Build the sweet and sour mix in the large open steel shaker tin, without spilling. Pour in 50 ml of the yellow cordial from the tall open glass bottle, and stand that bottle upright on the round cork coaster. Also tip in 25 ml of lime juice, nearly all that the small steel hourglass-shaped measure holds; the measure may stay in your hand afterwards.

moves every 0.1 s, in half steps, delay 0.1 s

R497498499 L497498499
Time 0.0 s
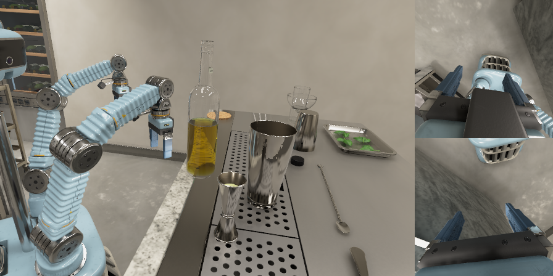C523 R464602460500600500441500581094e419575402 L404595542500600500559500419094e339575516

R498498501
R498498505504500500500
R498496516513502499500 L500496500
R494496528522504500500
R493494542531508503500
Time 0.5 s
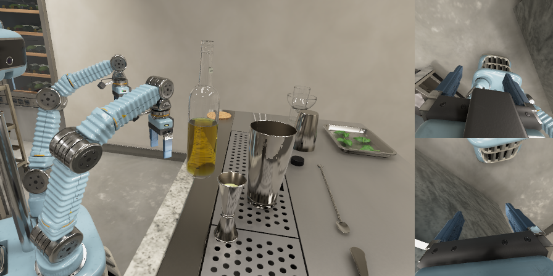C523 R463602462500600503442497581094e418575402 L404595542500600500559500419094e339575516

R489488556541510506500
R487480565550514506500
R484466575557518508500
R483450582565524513500
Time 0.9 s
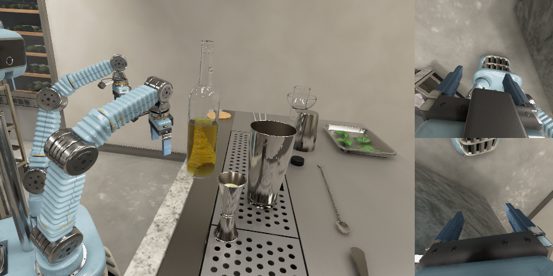C523 R462601471498596527447476581094e417575398 L404595543500600500559500419094e339575516

R484430586573528517500
R489412582580534523500
R495392571582540528500
R507374555586548533500
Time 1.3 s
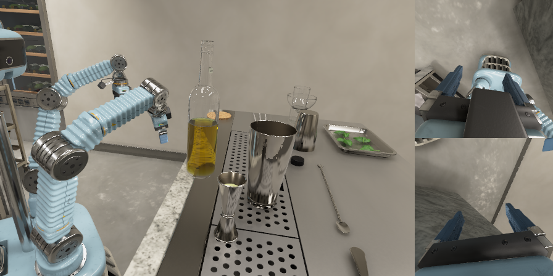C523 R459590487498575566465438570094e413575391 L404595543500600500559500419094e339575516

R520358535588554539500e457500455
R537350507590558542500e449502458
R554348473590560544500e444502460
R568348437594564547500e440506457
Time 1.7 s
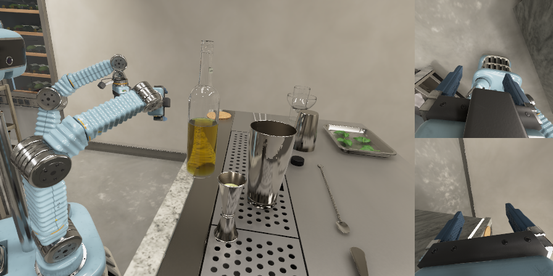C523 R463566495512531594502405531094e406575383 L404595542500600500559500419094e339575516

R578358397591566546500e435506459
R581374361588568545500e432508462
R575394329586572544500e427512466
R563420308583572543500e424514470
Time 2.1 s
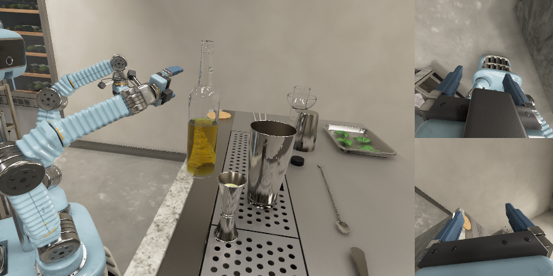C523 R476540479549485586531411467094e394576376 L404595543500600500559500419094e339575516

R542448299578570540500e421516475
R526482297572568543500
R506506307565562539500
R490526326558556538500
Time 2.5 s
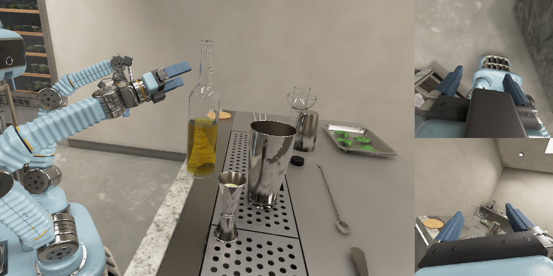C523 R486529443585470543524449417094e379579371 L404595542500600500559500419094e340575516

R477540348551550536500
R468548373544544535500e442514505
R465550398535538529500e450510509
R465546421527530526500e459510510
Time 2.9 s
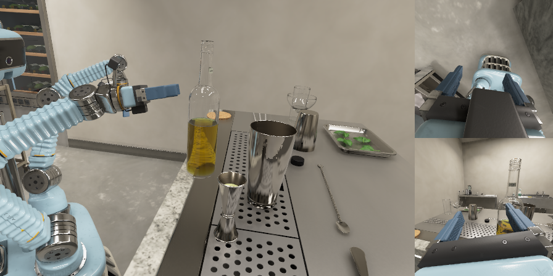C523 R483536413599484504502484401094e367582370 L404595542500600500559500419094e340575516

R469538441521522520500
R476526460517516515500
R485514478510510509500
hold
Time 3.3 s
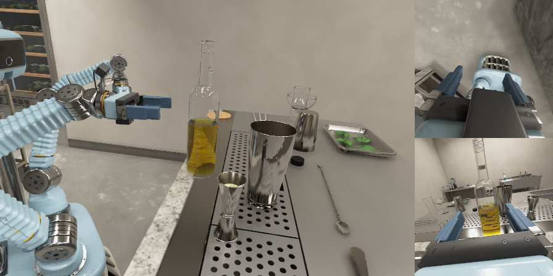C523 R477544401599498487487499401094e361584371 L404595542500600500559500419094e340575516

hold
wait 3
R497496497
R497494497
hold
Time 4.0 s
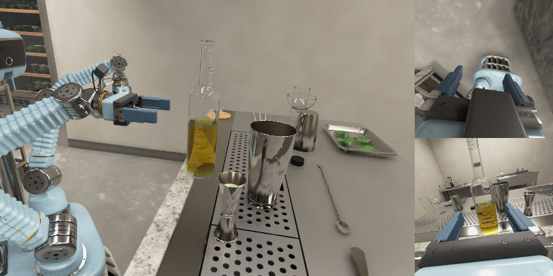C523 R477544400599500485485500401094e361584371 L404595543500600500559500419094e340575516

hold
hold
R510504498
R526512496
R551524493
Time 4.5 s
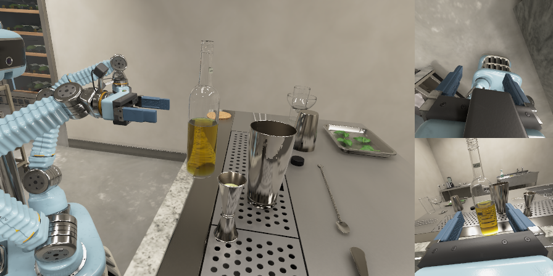C523 R477544400599500485485500401094e361584371 L404595543500600500559500419094e340575516

R567532491
R580536490
R582532490
R579524488
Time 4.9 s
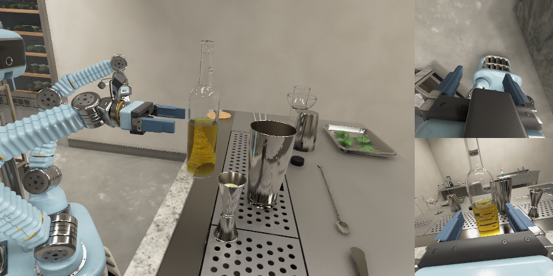C523 R489550399599500485485500401094e366581373 L404595543500600500559500419094e340575516

R573514489
R563506491
R552502490
R534498493
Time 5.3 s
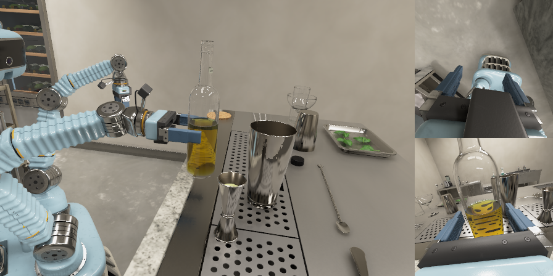C523 R504554397599500485485500401094e375577376 L404595543500600500559500419094e340575516

R519498495
hold
R500496500
R498496501
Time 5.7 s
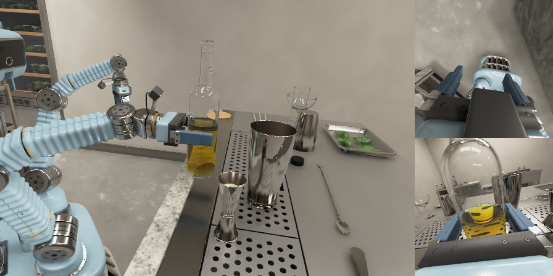C523 R509555396599500485485500401094e379577376 L404595542500600500559500419094e340575516

R498496501500500500460
R497496499500500500460
R497496499500500500460
R498496501500500500490
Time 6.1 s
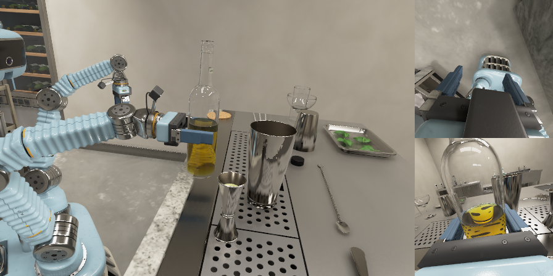C523 R509555396599500485485500401078e379576376 L404595542500600500559500419094e340575516

R498496501500500500490 L497498499
R498496501500500500490
hold
hold
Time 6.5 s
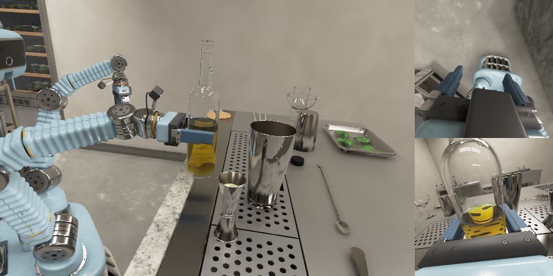C523 R509555396599500485485500401078e379576376 L404595542500600500559500419094e339575516

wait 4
R496496501
hold
hold
R496488501
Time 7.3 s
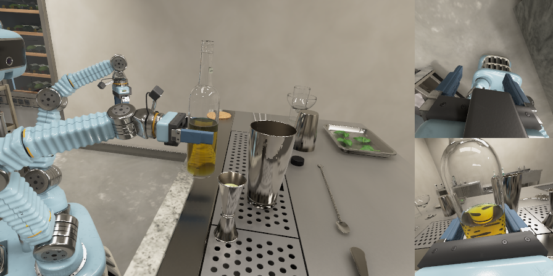C523 R509555396599500485485500401078e379576377 L404595542500600500559500419094e339575516

R496478501
R500462504502500499500
R502450506506498498500
R511444513514498497500
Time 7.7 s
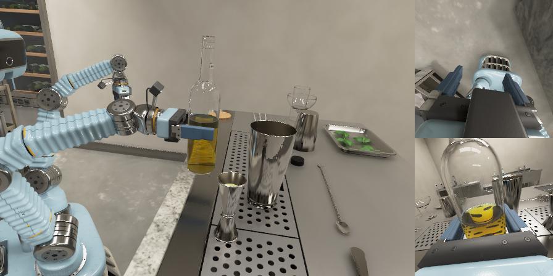C523 R509551396599501485485501401078e380576376 L404595542500600500559500419094e339575516

R520446518522498496500
R530456527529496497500
R537468535535494497500
R541476538540494497500
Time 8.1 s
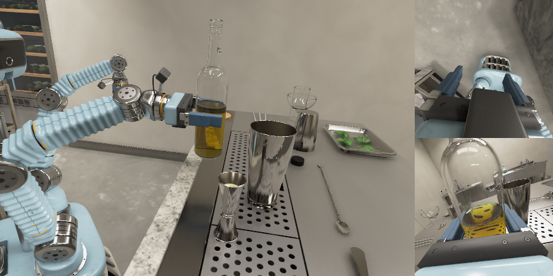C523 R514543400599502488488516402078e388575378 L404595542500600500559500419094e339575516

R539478540541494495500
R541478540542494497500
R541478540542494497500
R541480540542494497500
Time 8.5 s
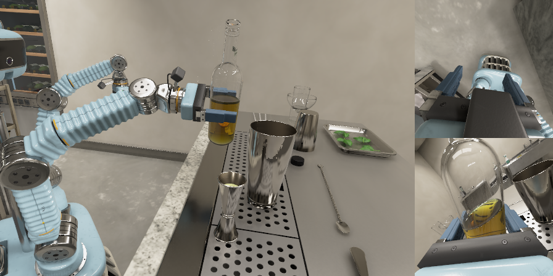C523 R523540407600503492492543410078e398575381 L404595542500600500559500419094e339575516

R539480540541494495500
R541478538539494496500
R541478538540494497500
R541478538540494497500
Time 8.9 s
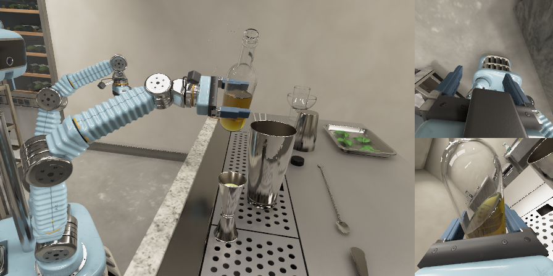C523 R531538415600502497496565424078e408575386 L404595542500600500559500419094e339575516

R539478539542494497500
R535480536542494497500
R529482530540496497500
R519484521535498497500
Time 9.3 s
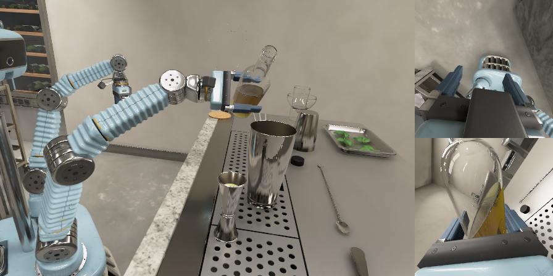C523 R540535422600501501499583445078e419577391 L404595542500600500559500419094e339575516

R512488515529498497500
R503490507521498498500
R499492503515498501500
hold
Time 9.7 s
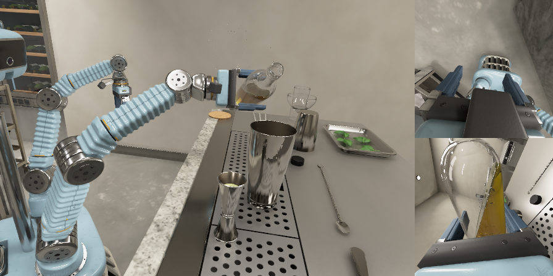C523 R542534424600500502501592461078e423578394 L404595542500600500559500419094e339575516

hold
hold
hold
hold
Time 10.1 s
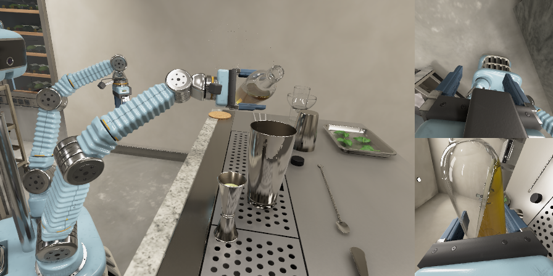C523 R542534424600500502501593462078e423578394 L404595542500600500559500419094e339575516

hold
hold
hold
hold
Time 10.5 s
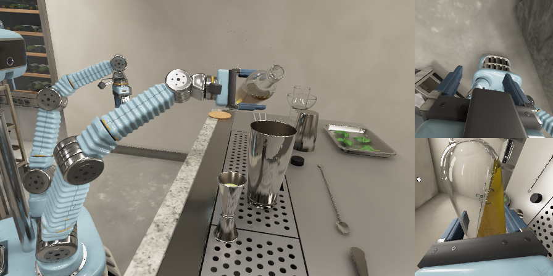C523 R542534424600500502501593462078e423578394 L404595542500600500559500419094e339575516

R494492500508500499500
R494492500515500501500
R496492500524500501500
R496492500529500502500
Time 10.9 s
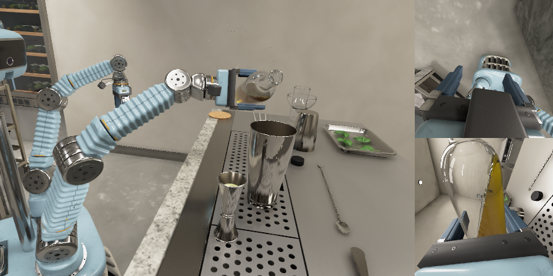C523 R542534424600500502501595468078e423578394 L404595542500600500559500419094e339575516

R498494501530502499500
R496494500526502501500
R496494501522500500500
R496492500520498501500
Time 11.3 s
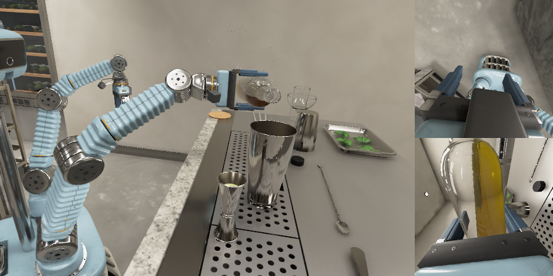C523 R542534424600500502500599486078e423578394 L404595542500600500559500419094e339575516

R496492500517500500500
R496492500513500499500
hold
R496494500504500499500
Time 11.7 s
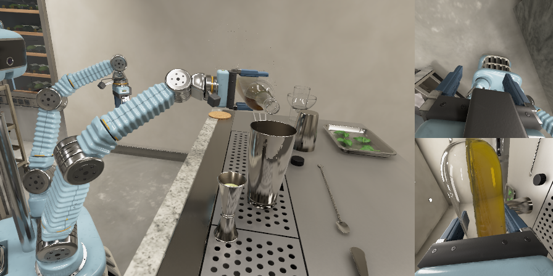C523 R542534424600500502500600496078e423578394 L404595542500600500559500419094e339575516

hold
hold
hold
hold
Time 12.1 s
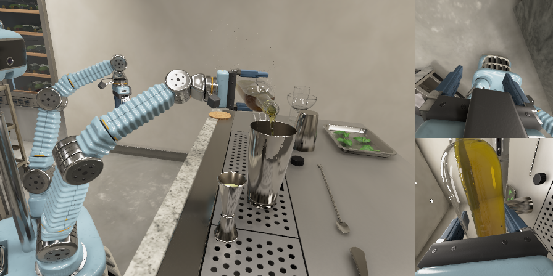C523 R542534424600500502500600497078e423578394 L404595542500600500559500419094e339575516

hold
hold
hold
hold
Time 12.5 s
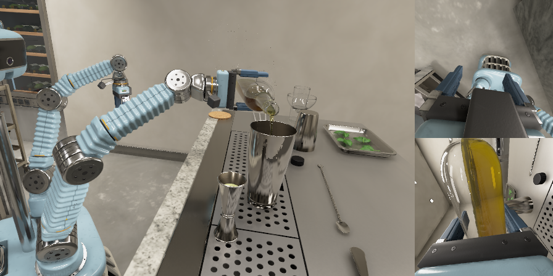C523 R542534424600500502500600497078e423578394 L404595542500600500559500419094e339575516

hold
hold
hold
hold
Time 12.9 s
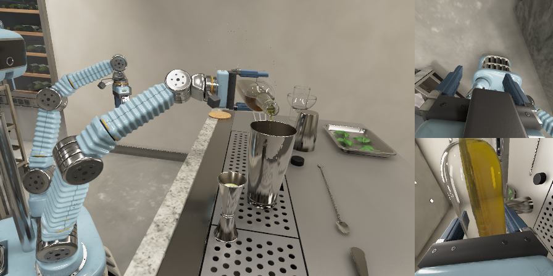C523 R542534424600500502500600497078e423578394 L404595542500600500559500419094e339575516

hold
hold
hold
hold
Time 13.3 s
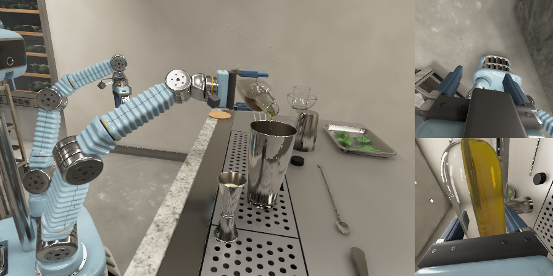C523 R542534424600500502500600497078e423578394 L404595542500600500559500419094e339575516

hold
hold
hold
hold
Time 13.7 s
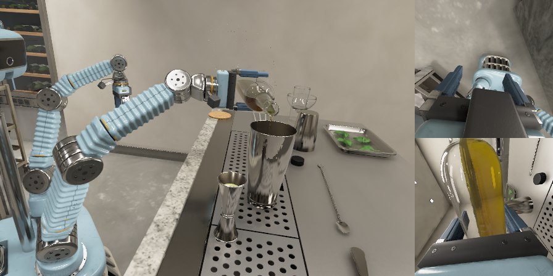C523 R542534424600500502500600497078e423578394 L404595542500600500559500419094e339575516

hold
hold
R496492501496500500500
R496492501489500500500
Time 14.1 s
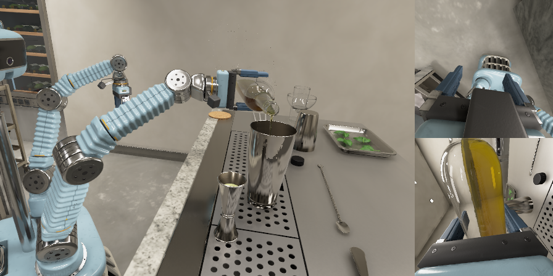C523 R542534424600500502500600497078e423578394 L404595542500600500559500419094e339575516

R496492501480500499500
R496494500474500499500
R496494500470500499500
R496492500472500500500
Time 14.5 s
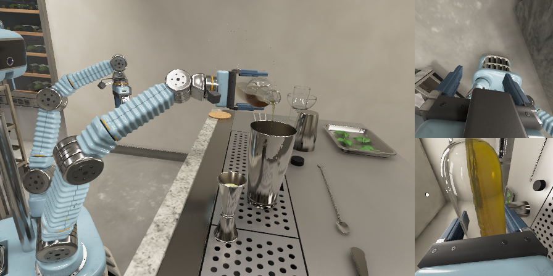C523 R542534424600500502500598483078e423578394 L404595542500600500559500419094e339575516

R496492500474500499500
R497492499480500499500
R497494499485500499500
R497492499491500499500
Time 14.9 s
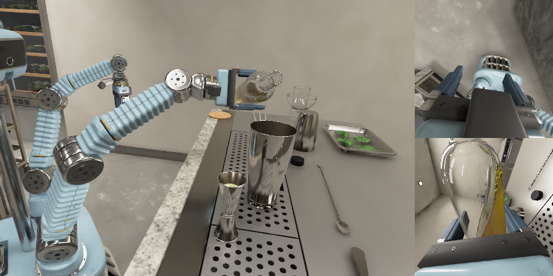C523 R542534424600500502501594466078e423578394 L404595542500600500559500419094e339575516

hold
hold
hold
R496494501500500500500
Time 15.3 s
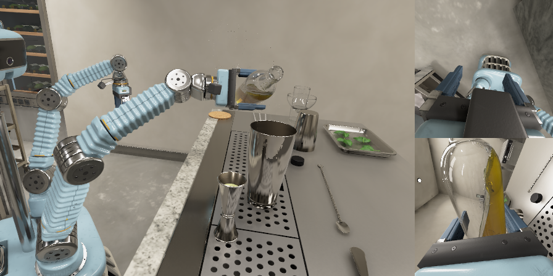C523 R542534424600500502501593463078e423578394 L404595542500600500559500419094e339575516

hold
hold
hold
hold
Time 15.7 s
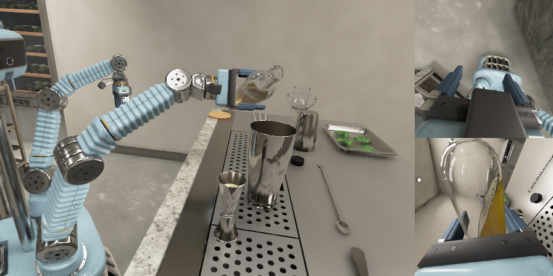C523 R542534424600500502501593462078e423578394 L404595542500600500559500419094e339575516

hold
hold
hold
hold
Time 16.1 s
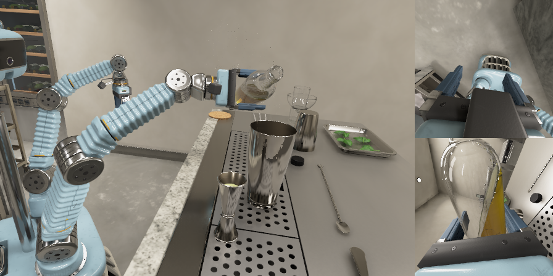C523 R542534424600500502501593463078e423578394 L404595542500600500559500419094e339575516

hold
hold
hold
hold
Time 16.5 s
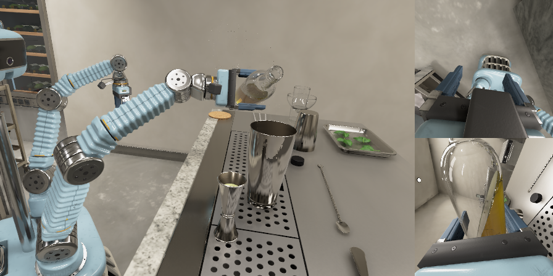C523 R542534424600500502501593463078e423578394 L404595542500600500559500419094e339575516

hold
hold
hold
hold
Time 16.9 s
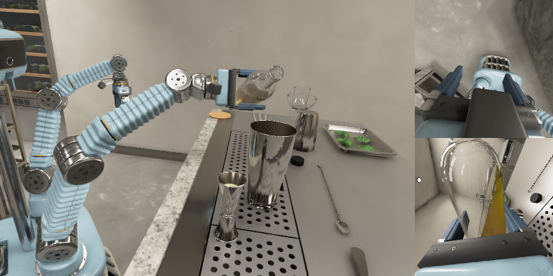C523 R542534424600500502501593463078e423578394 L404595542500600500559500419094e339575516

R494492502497500499500
R493492505493500498500
R491494521486496497500
R489496537479494495500
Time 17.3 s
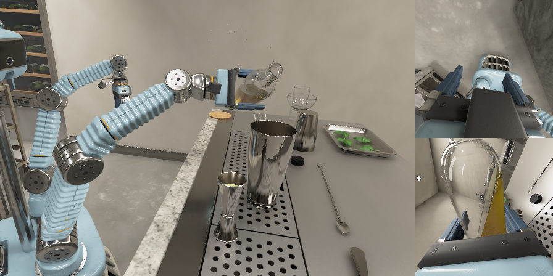C523 R542534425600500502501591459078e423578394 L404595542500600500559500419094e339575516

R484498564473488491500
R479500583469486491500
R475502602468482489500
R474502609467480487500
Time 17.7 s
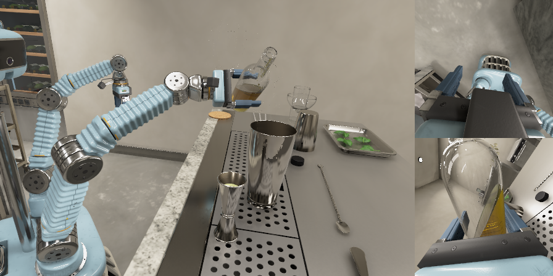C523 R539535437599496510509582443078e422577394 L404595542500600500559500419094e339575516

R473504613467478487500
R473504612467478487500
R472504614467480487500
R473504613467480487500
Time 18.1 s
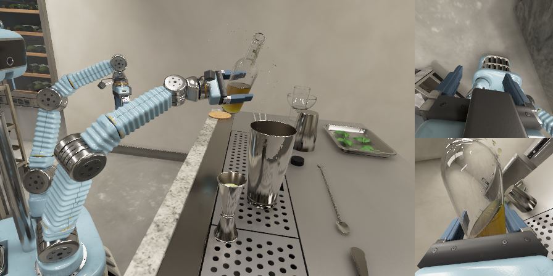C523 R535537458597492524524565428078e423577397 L404595542500600500559500419094e339575516

R471504612467480487500
R473506612467480487500
R472506610469480486500
R472506610469480486500
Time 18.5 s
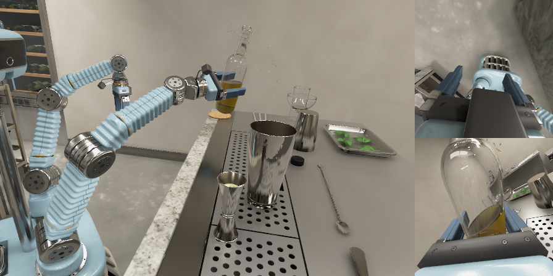C523 R530539480592491539538545419078e427579403 L404595542500600500559500419094e339575516

R472506610467478487500
R470506610468480489500
R472508610467480487500
R473508607469480486500
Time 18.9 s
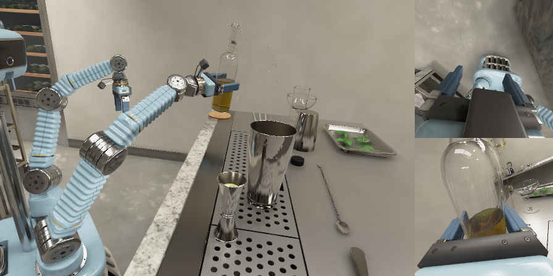C523 R526542501585494552552523418078e432581412 L404595542500600500559500419094e339575516

R480512598472482489500
R488520586477486492500
R498528565484490493500
R505530545490494495500
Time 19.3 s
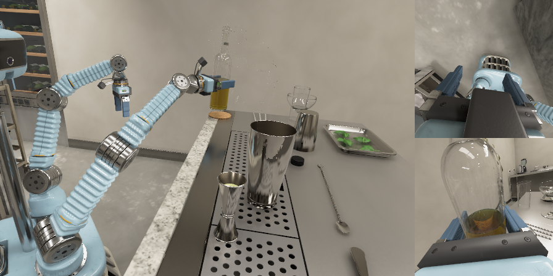C523 R523546519579499561561504421078e437587425 L404595542500600500559500419094e339575516

R508528525495496498500
R507522512
R503516501
R497506499
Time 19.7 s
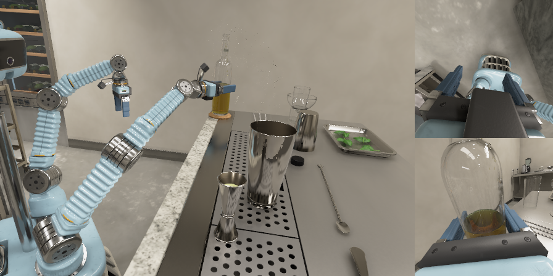C523 R525552525577500563563501423078e439589429 L404595542500600500559500419094e339575516

hold
hold
hold
hold
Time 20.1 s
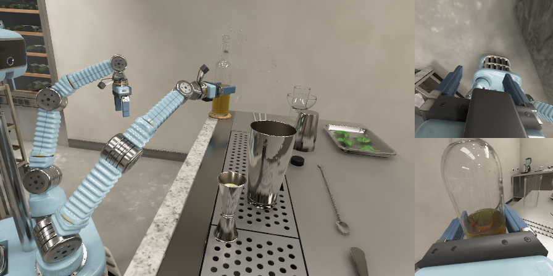C523 R525553525577500563563501423078e439589428 L404595542500600500559500419094e339575516

hold
R499496496
R500496496
hold
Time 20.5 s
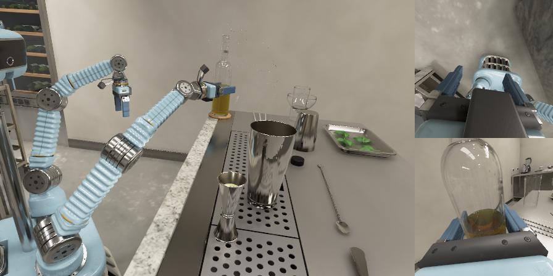C523 R525553524577500563563501423078e439589428 L404595542500600500559500419094e339575516

hold
hold
R499500496497500499516
hold
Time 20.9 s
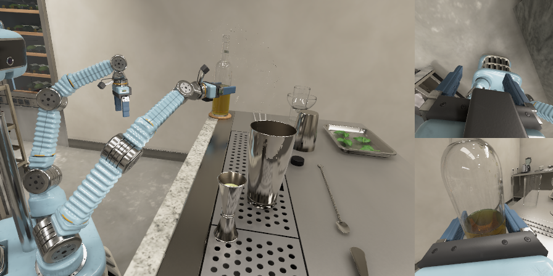C523 R525553524577500563563501423078e439589428 L404595542500600500559500419094e339575516

hold
hold
R498498501
hold
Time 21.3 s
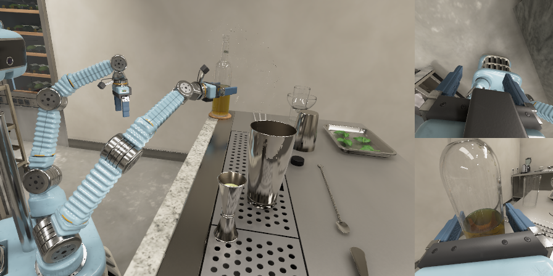C523 R525553524577500563563500423094e439589427 L404595542500600500559500419094e339575516

hold
hold
hold
R490498491
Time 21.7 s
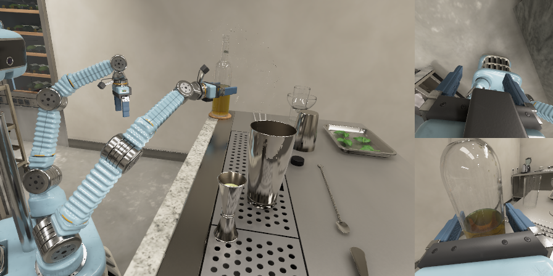C523 R525553524577500563563500423094e439589428 L404595542500600500559500419094e339575516

R478496481
R455494462
R437494447
R426498432500502500500
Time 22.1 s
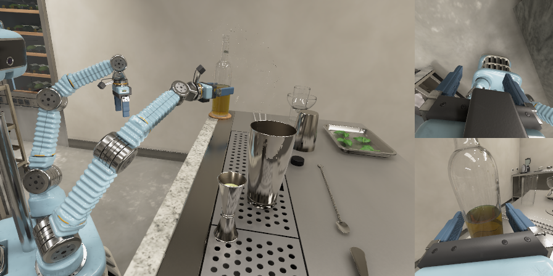C523 R520553520577500563563500423094e437586422 L404595542500600500559500419094e339575516

R429500422501504502500
R445504410499510503500
R464504396500518504500
R483506384498524505500
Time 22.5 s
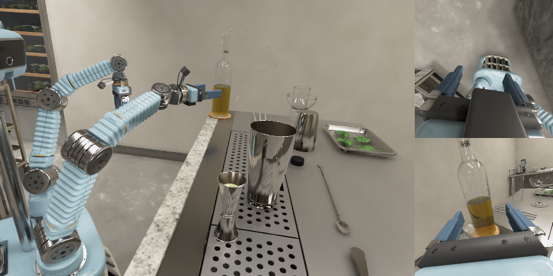C523 R508554505580500560560500420094e424577404 L404595542500600500559500419094e339575516

R494508374498528505476
R500508369498530505500
R501508371500530506500
R501508371500530506500
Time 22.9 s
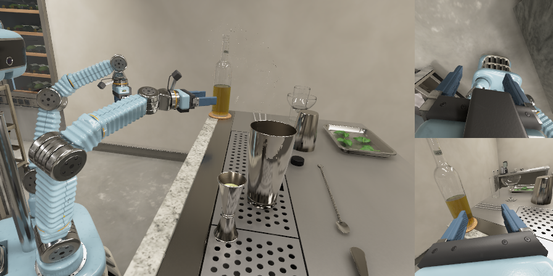C523 R506556481589503545545501411070e413575392 L404595542500600500559500419094e339575516

R499508371500530506500
R499508370498530505500
R499508370498530505500
R499508370500530506500
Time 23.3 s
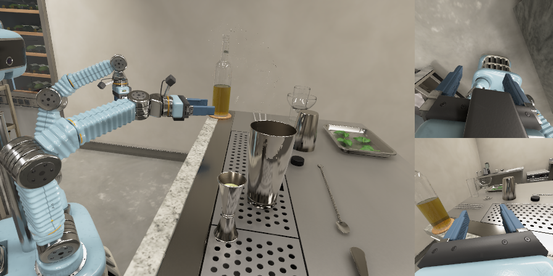C523 R506558457596506528527503404070e402575382 L404595542500600500559500419094e339575516

R497508370500530506500e445504474
R496508368500530506500
R496508368498530505500
R496508368500530504500
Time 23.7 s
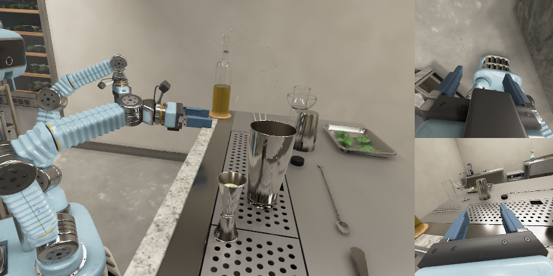C523 R506560433599509509509503400070e391576377 L404595542500600500559500419094e339575516

R496508368500530504500
R495506371500530504500
R495508371500530506500
R495508371500530506500
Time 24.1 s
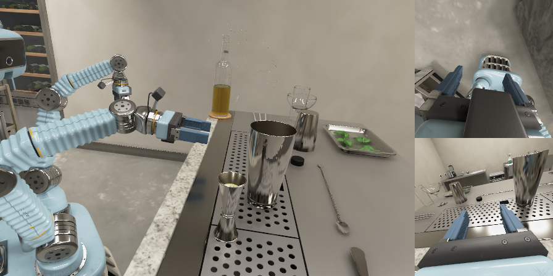C523 R506562408599512490490503401070e383577373 L404595542500600500559500419094e339575516

R493508372500530504500
R492508370500530504500
R492508370500530504500
R492508370500530504500
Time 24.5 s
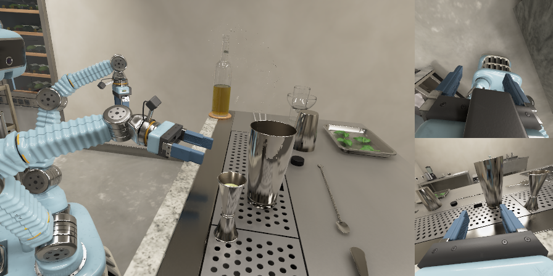C523 R505564384595515472471502404070e378578372 L404595542500600500559500419094e339575516

R492506374500530504500
R491506379500528504500
R491506390500526504500
R493504417499520503500
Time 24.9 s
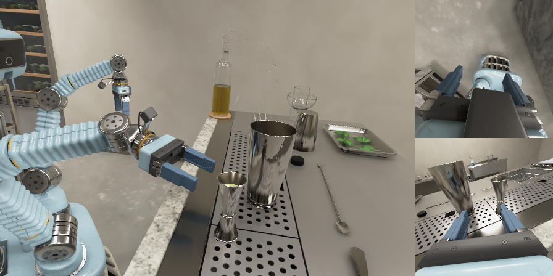C523 R504566360587518455454501411070e377578373 L404595542500600500559500419094e339575516

R495502444499514503500
R495498472
R496496489500504500500
hold
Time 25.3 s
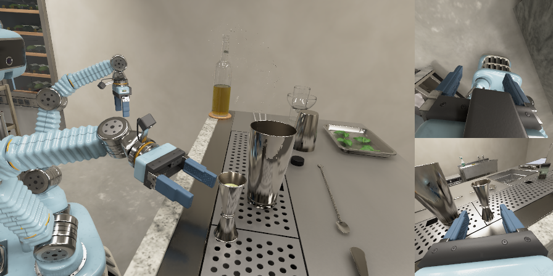C523 R503567350583519448447500415070e378578373 L404595542500600500559500419094e339575516

hold
hold
hold
hold
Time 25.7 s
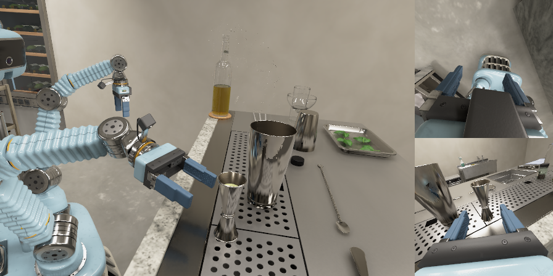C523 R503567350583519447446500416070e378578373 L404595542500600500559500419094e339575516

R498496501
hold
hold
R506502493500500500486
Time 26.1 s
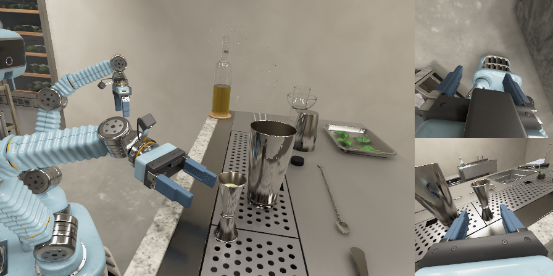C523 R503567350583519447446500416070e378578373 L404595542500600500559500419094e339575516

R516508487
R533518474
R545522467
R553522460
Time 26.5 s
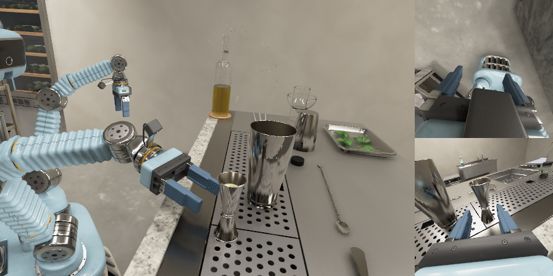C523 R507570347583519447446500416056e381577374 L404595542500600500559500419094e339575516

R554518462
R549512466
R541508473
R525502482
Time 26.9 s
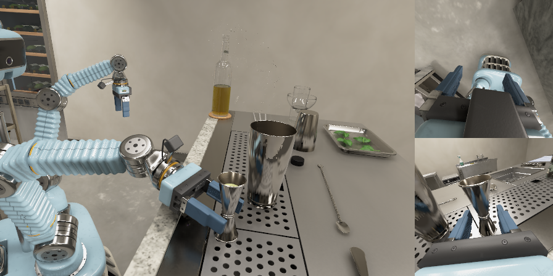C523 R518573340583519447446500416056e390576375 L404595542500600500559500419094e339575516

R513498489
R504496494
hold
hold
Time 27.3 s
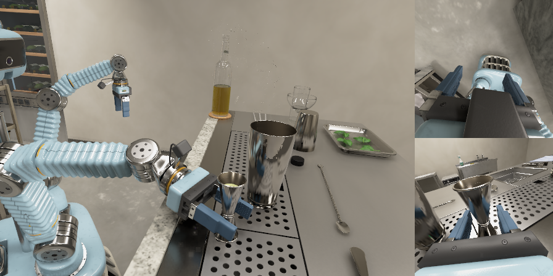C523 R521574338583519447446500416056e393576376 L404595542500600500559500419094e339575516

R498496501500500500460
R498496501500500500460
R498496501500500500460
R498496501500500500461
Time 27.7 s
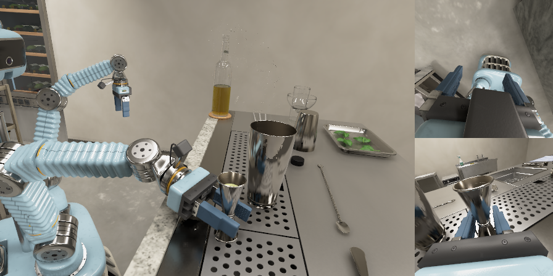C523 R521574338583519447446500416032e394576376 L404595542500600500559500419094e339575516

hold
hold
hold
hold
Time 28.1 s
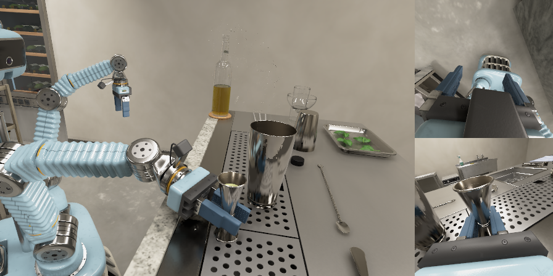C523 R521574338583519447446500416028e394576376 L404595542500600500559500419094e339575516

R498486501
R498474501
R501454502498498501500
R505436507494496502500
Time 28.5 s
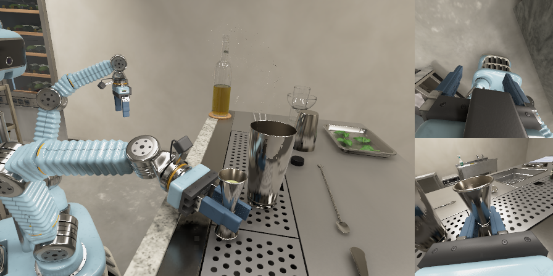C523 R521571338582520447446500416028e394576376 L404595542500600500559500419094e339575516

R513420512485492506500
R522412517478488509500
R532412522471486513500
R538414526467484515500
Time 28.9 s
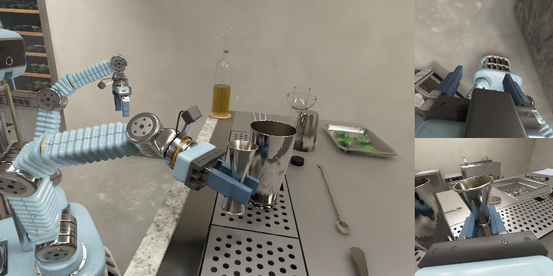C523 R524557341585519450451488413028e400576377 L404595542500600500559500419094e339575516

R536422527467484515500
R530432523473484513500
R521448515480488508500
R513464512485492506500
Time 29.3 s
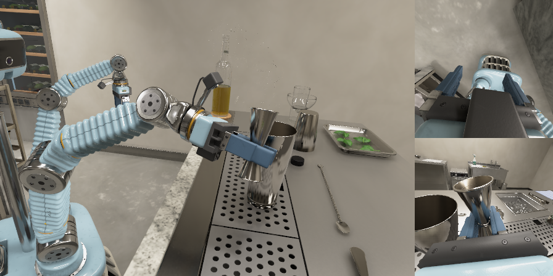C523 R531544345588519455463468413028e413577382 L404595542500600500559500419094e339575516

R504480505
R501488502
hold
hold
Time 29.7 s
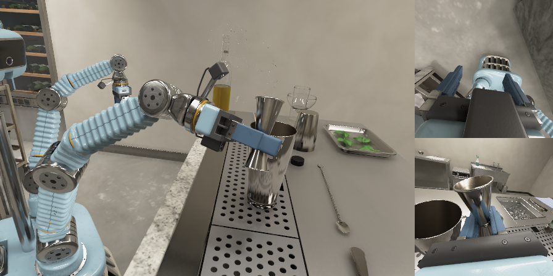C523 R533541346588518457465463414028e418578385 L404595542500600500559500419094e339575516

hold
hold
hold
hold
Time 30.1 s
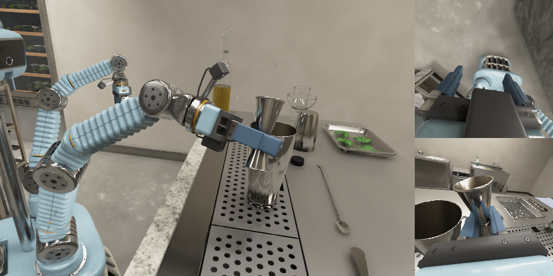C523 R533541346588518457465463414028e418578385 L404595542500600500559500419094e339575516

hold
hold
hold
hold
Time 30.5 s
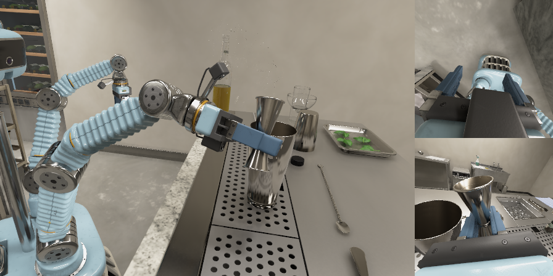C523 R533541346588518457465463414028e418578385 L404595542500600500559500419094e339575516

R496494501496500501500
R496494500491500504500
R496490500483500507500
R497488499478500509500
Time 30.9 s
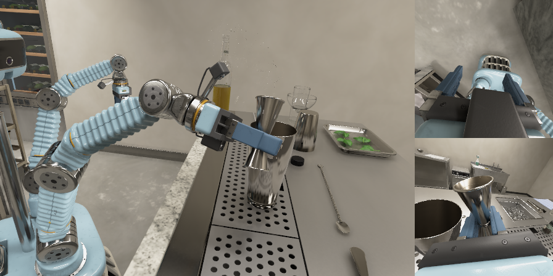C523 R533541346588518456466459415028e418578385 L404595542500600500559500419094e339575516

R497484499472500511500
R497484497468500512500
R495484498466500513500
R496484500466500513500
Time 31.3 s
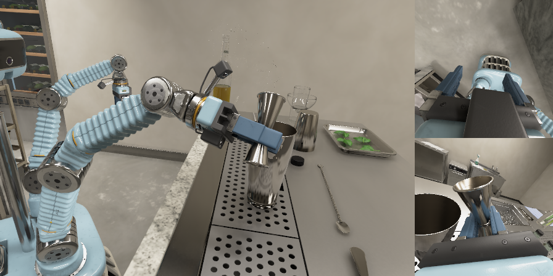C523 R533539346587516453470442425028e420578386 L404595542500600500559500419094e339575516

R496484500468500512500
R497484497468500512500
R496484495466500511500
R496484495466500511500
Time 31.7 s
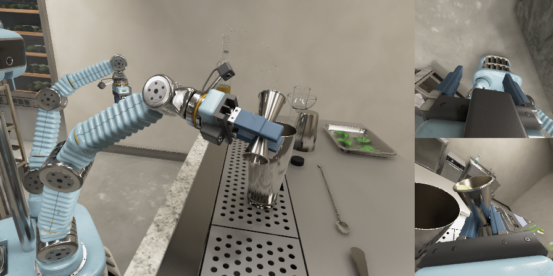C523 R533537345585513450476425439028e420578386 L404595542500600500559500419094e339575516

R494484496466500513500
R495484498466500513500
R497486499466500513500
R498484501468500512500
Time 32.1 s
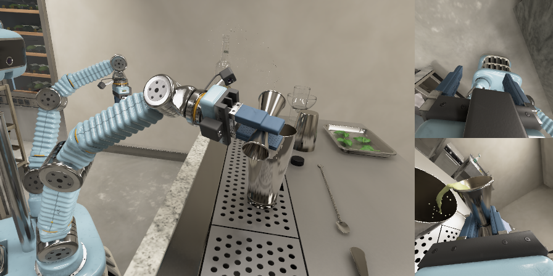C523 R532535345585509447483411457028e420578386 L404595542500600500559500419094e339575516

R499486503470500512500
R497486503472500511500
R496488501480500508500
R496490501485500506500
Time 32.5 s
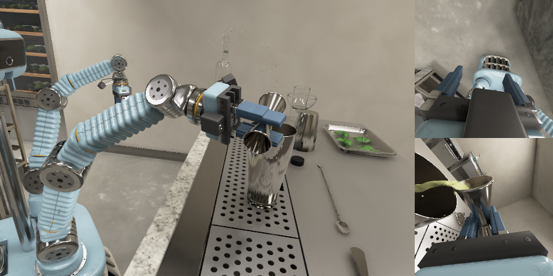C523 R532533345584505446490404476028e420578387 L404595542500600500559500419094e339575516

hold
hold
hold
hold
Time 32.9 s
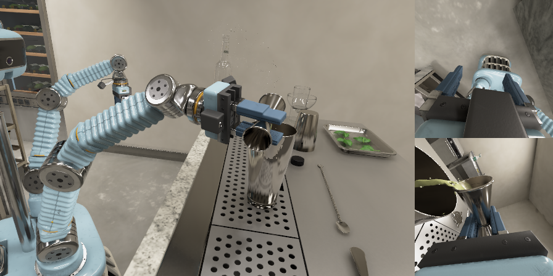C523 R532532345584504446492402480028e420578387 L404595542500600500559500419094e339575516

hold
hold
hold
hold
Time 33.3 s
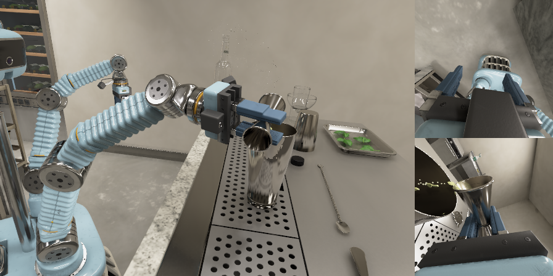C523 R532532345584504446492402480028e420578387 L404595542500600500559500419094e339575516

hold
R497496499504500499500
R497498499509500496500
R497502499519500493500
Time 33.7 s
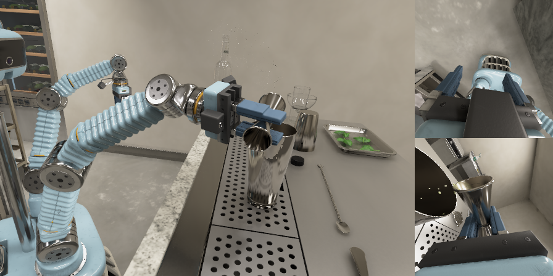C523 R532532345584504446491403479028e420578387 L404595542500600500559500419094e339575516

R496506500528500489500
R495508498534500487500
R495510498535500484500
R492516497537502484500
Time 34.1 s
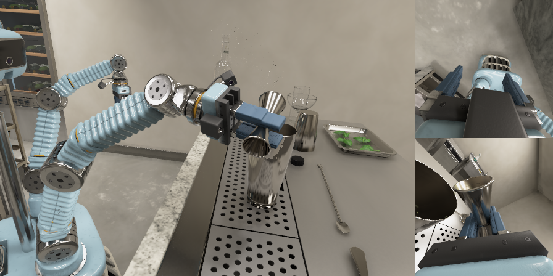C523 R532534345584508447485409462028e420578387 L404595542500600500559500419094e339575516

R490522497538502483500
R485528495538504483500
R482532492538506481500
R482534492536508482500
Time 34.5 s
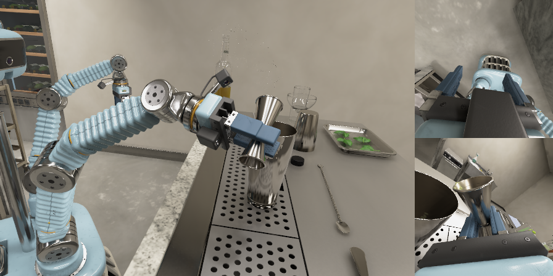C523 R531539344585511448474423441028e416577384 L404595542500600500559500419094e339575516

R482536492536506482500
R482538492536506482500
R479536491536506482500
R482536492538508481500
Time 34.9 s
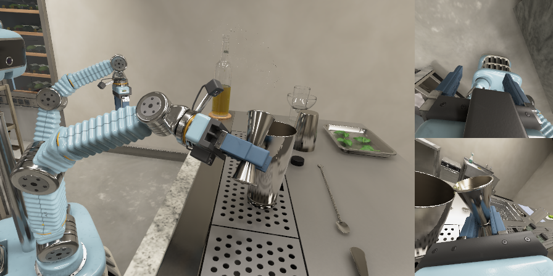C523 R528547342584513447463443427028e409577380 L404595542500600500559500419094e339575516

R481536490538508481500
R481538490538508481500
R481536490536506482500
R482536492537506484500
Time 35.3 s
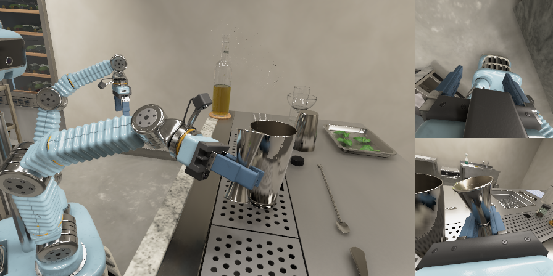C523 R525555340583516446453467418028e403576377 L404595542500600500559500419094e339575516

R481536490537506484500
R482540492535506484500
R484544493528506485500
R488548496520504490500
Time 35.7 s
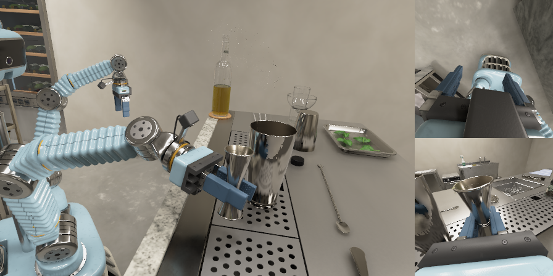C523 R522562339583519447448492415028e398577375 L404595542500600500559500419094e339575516

R493548498510502494500
R496542500
R497532499
R497520499
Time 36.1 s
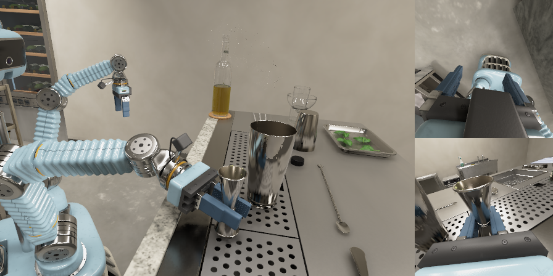C523 R521572338583519447446500416028e394577374 L404595542500600500559500419094e339575516

R497508499
R498502501
hold
hold
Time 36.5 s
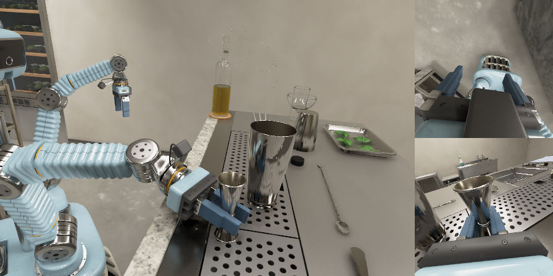C523 R521574338583519447446500416028e394577374 L404595542500600500559500419094e339575516

R498498501500500500534
hold
hold
hold
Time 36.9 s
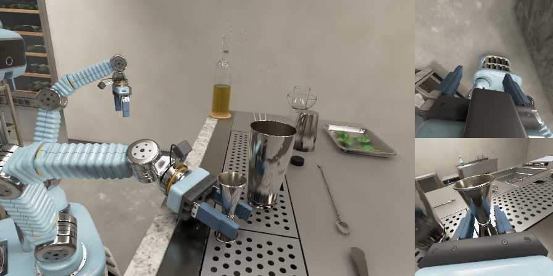C523 R521574338583519447446500416052e394577374 L404595542500600500559500419094e339575516

hold
hold
R496496501
R487494505
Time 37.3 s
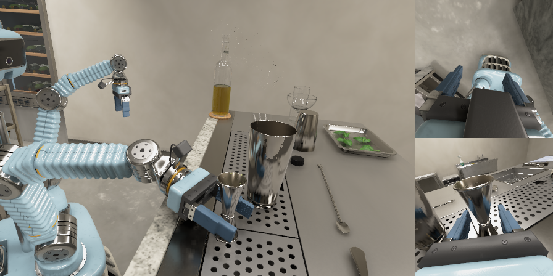C523 R521574338583519447446500416062e394577374 L404595542500600500559500419094e339575516

R477490513
R458484525
R442478538
R425466544
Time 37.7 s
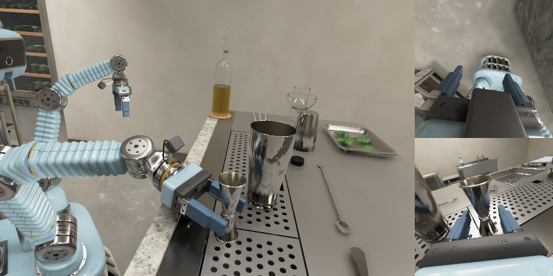C523 R516573341583519447446500416062e390577373 L404595542500600500559500419094e339575516

R417458552500500500532
R417454552
R425456549
R442464538
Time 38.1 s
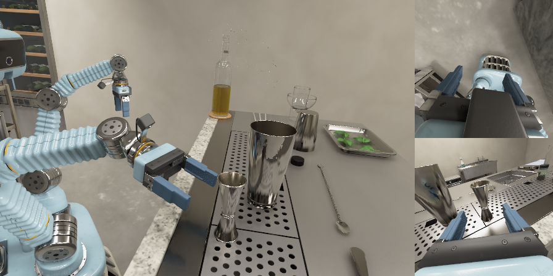C523 R501566351583518447446500416089e378579371 L404595542500600500559500419094e339575516

R461474526
R478486511
R491492504
hold
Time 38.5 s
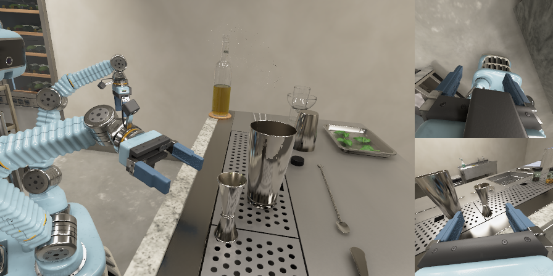C523 R494562355583519447446500416094e373580370 L404595542500600500559500419094e339575516

hold
hold
hold
hold
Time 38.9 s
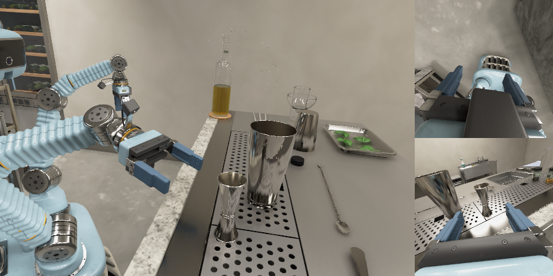C523 R494562355583519447446500416094e373580370 L404595542500600500559500419094e339575516

hold
hold
hold
hold
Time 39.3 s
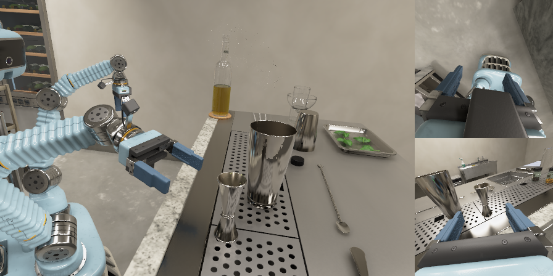C523 R494562355583519447446500416094e373580370 L404595542500600500559500419094e339575516

hold
hold
hold
hold
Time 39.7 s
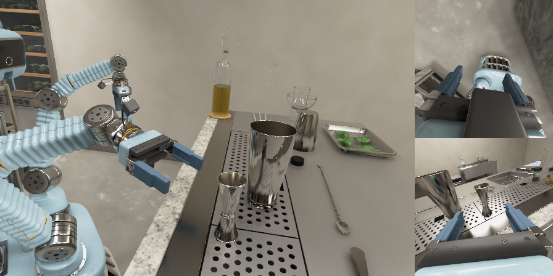C523 R494562355583519447446500416094e373580370 L404595542500600500559500419094e339575516

hold
hold
hold
hold
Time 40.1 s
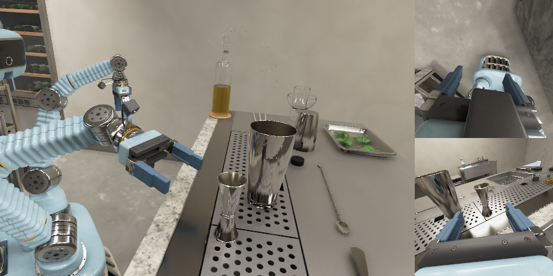C523 R494562355583519447446500416094e373580370 L404595542500600500559500419094e339575516

done
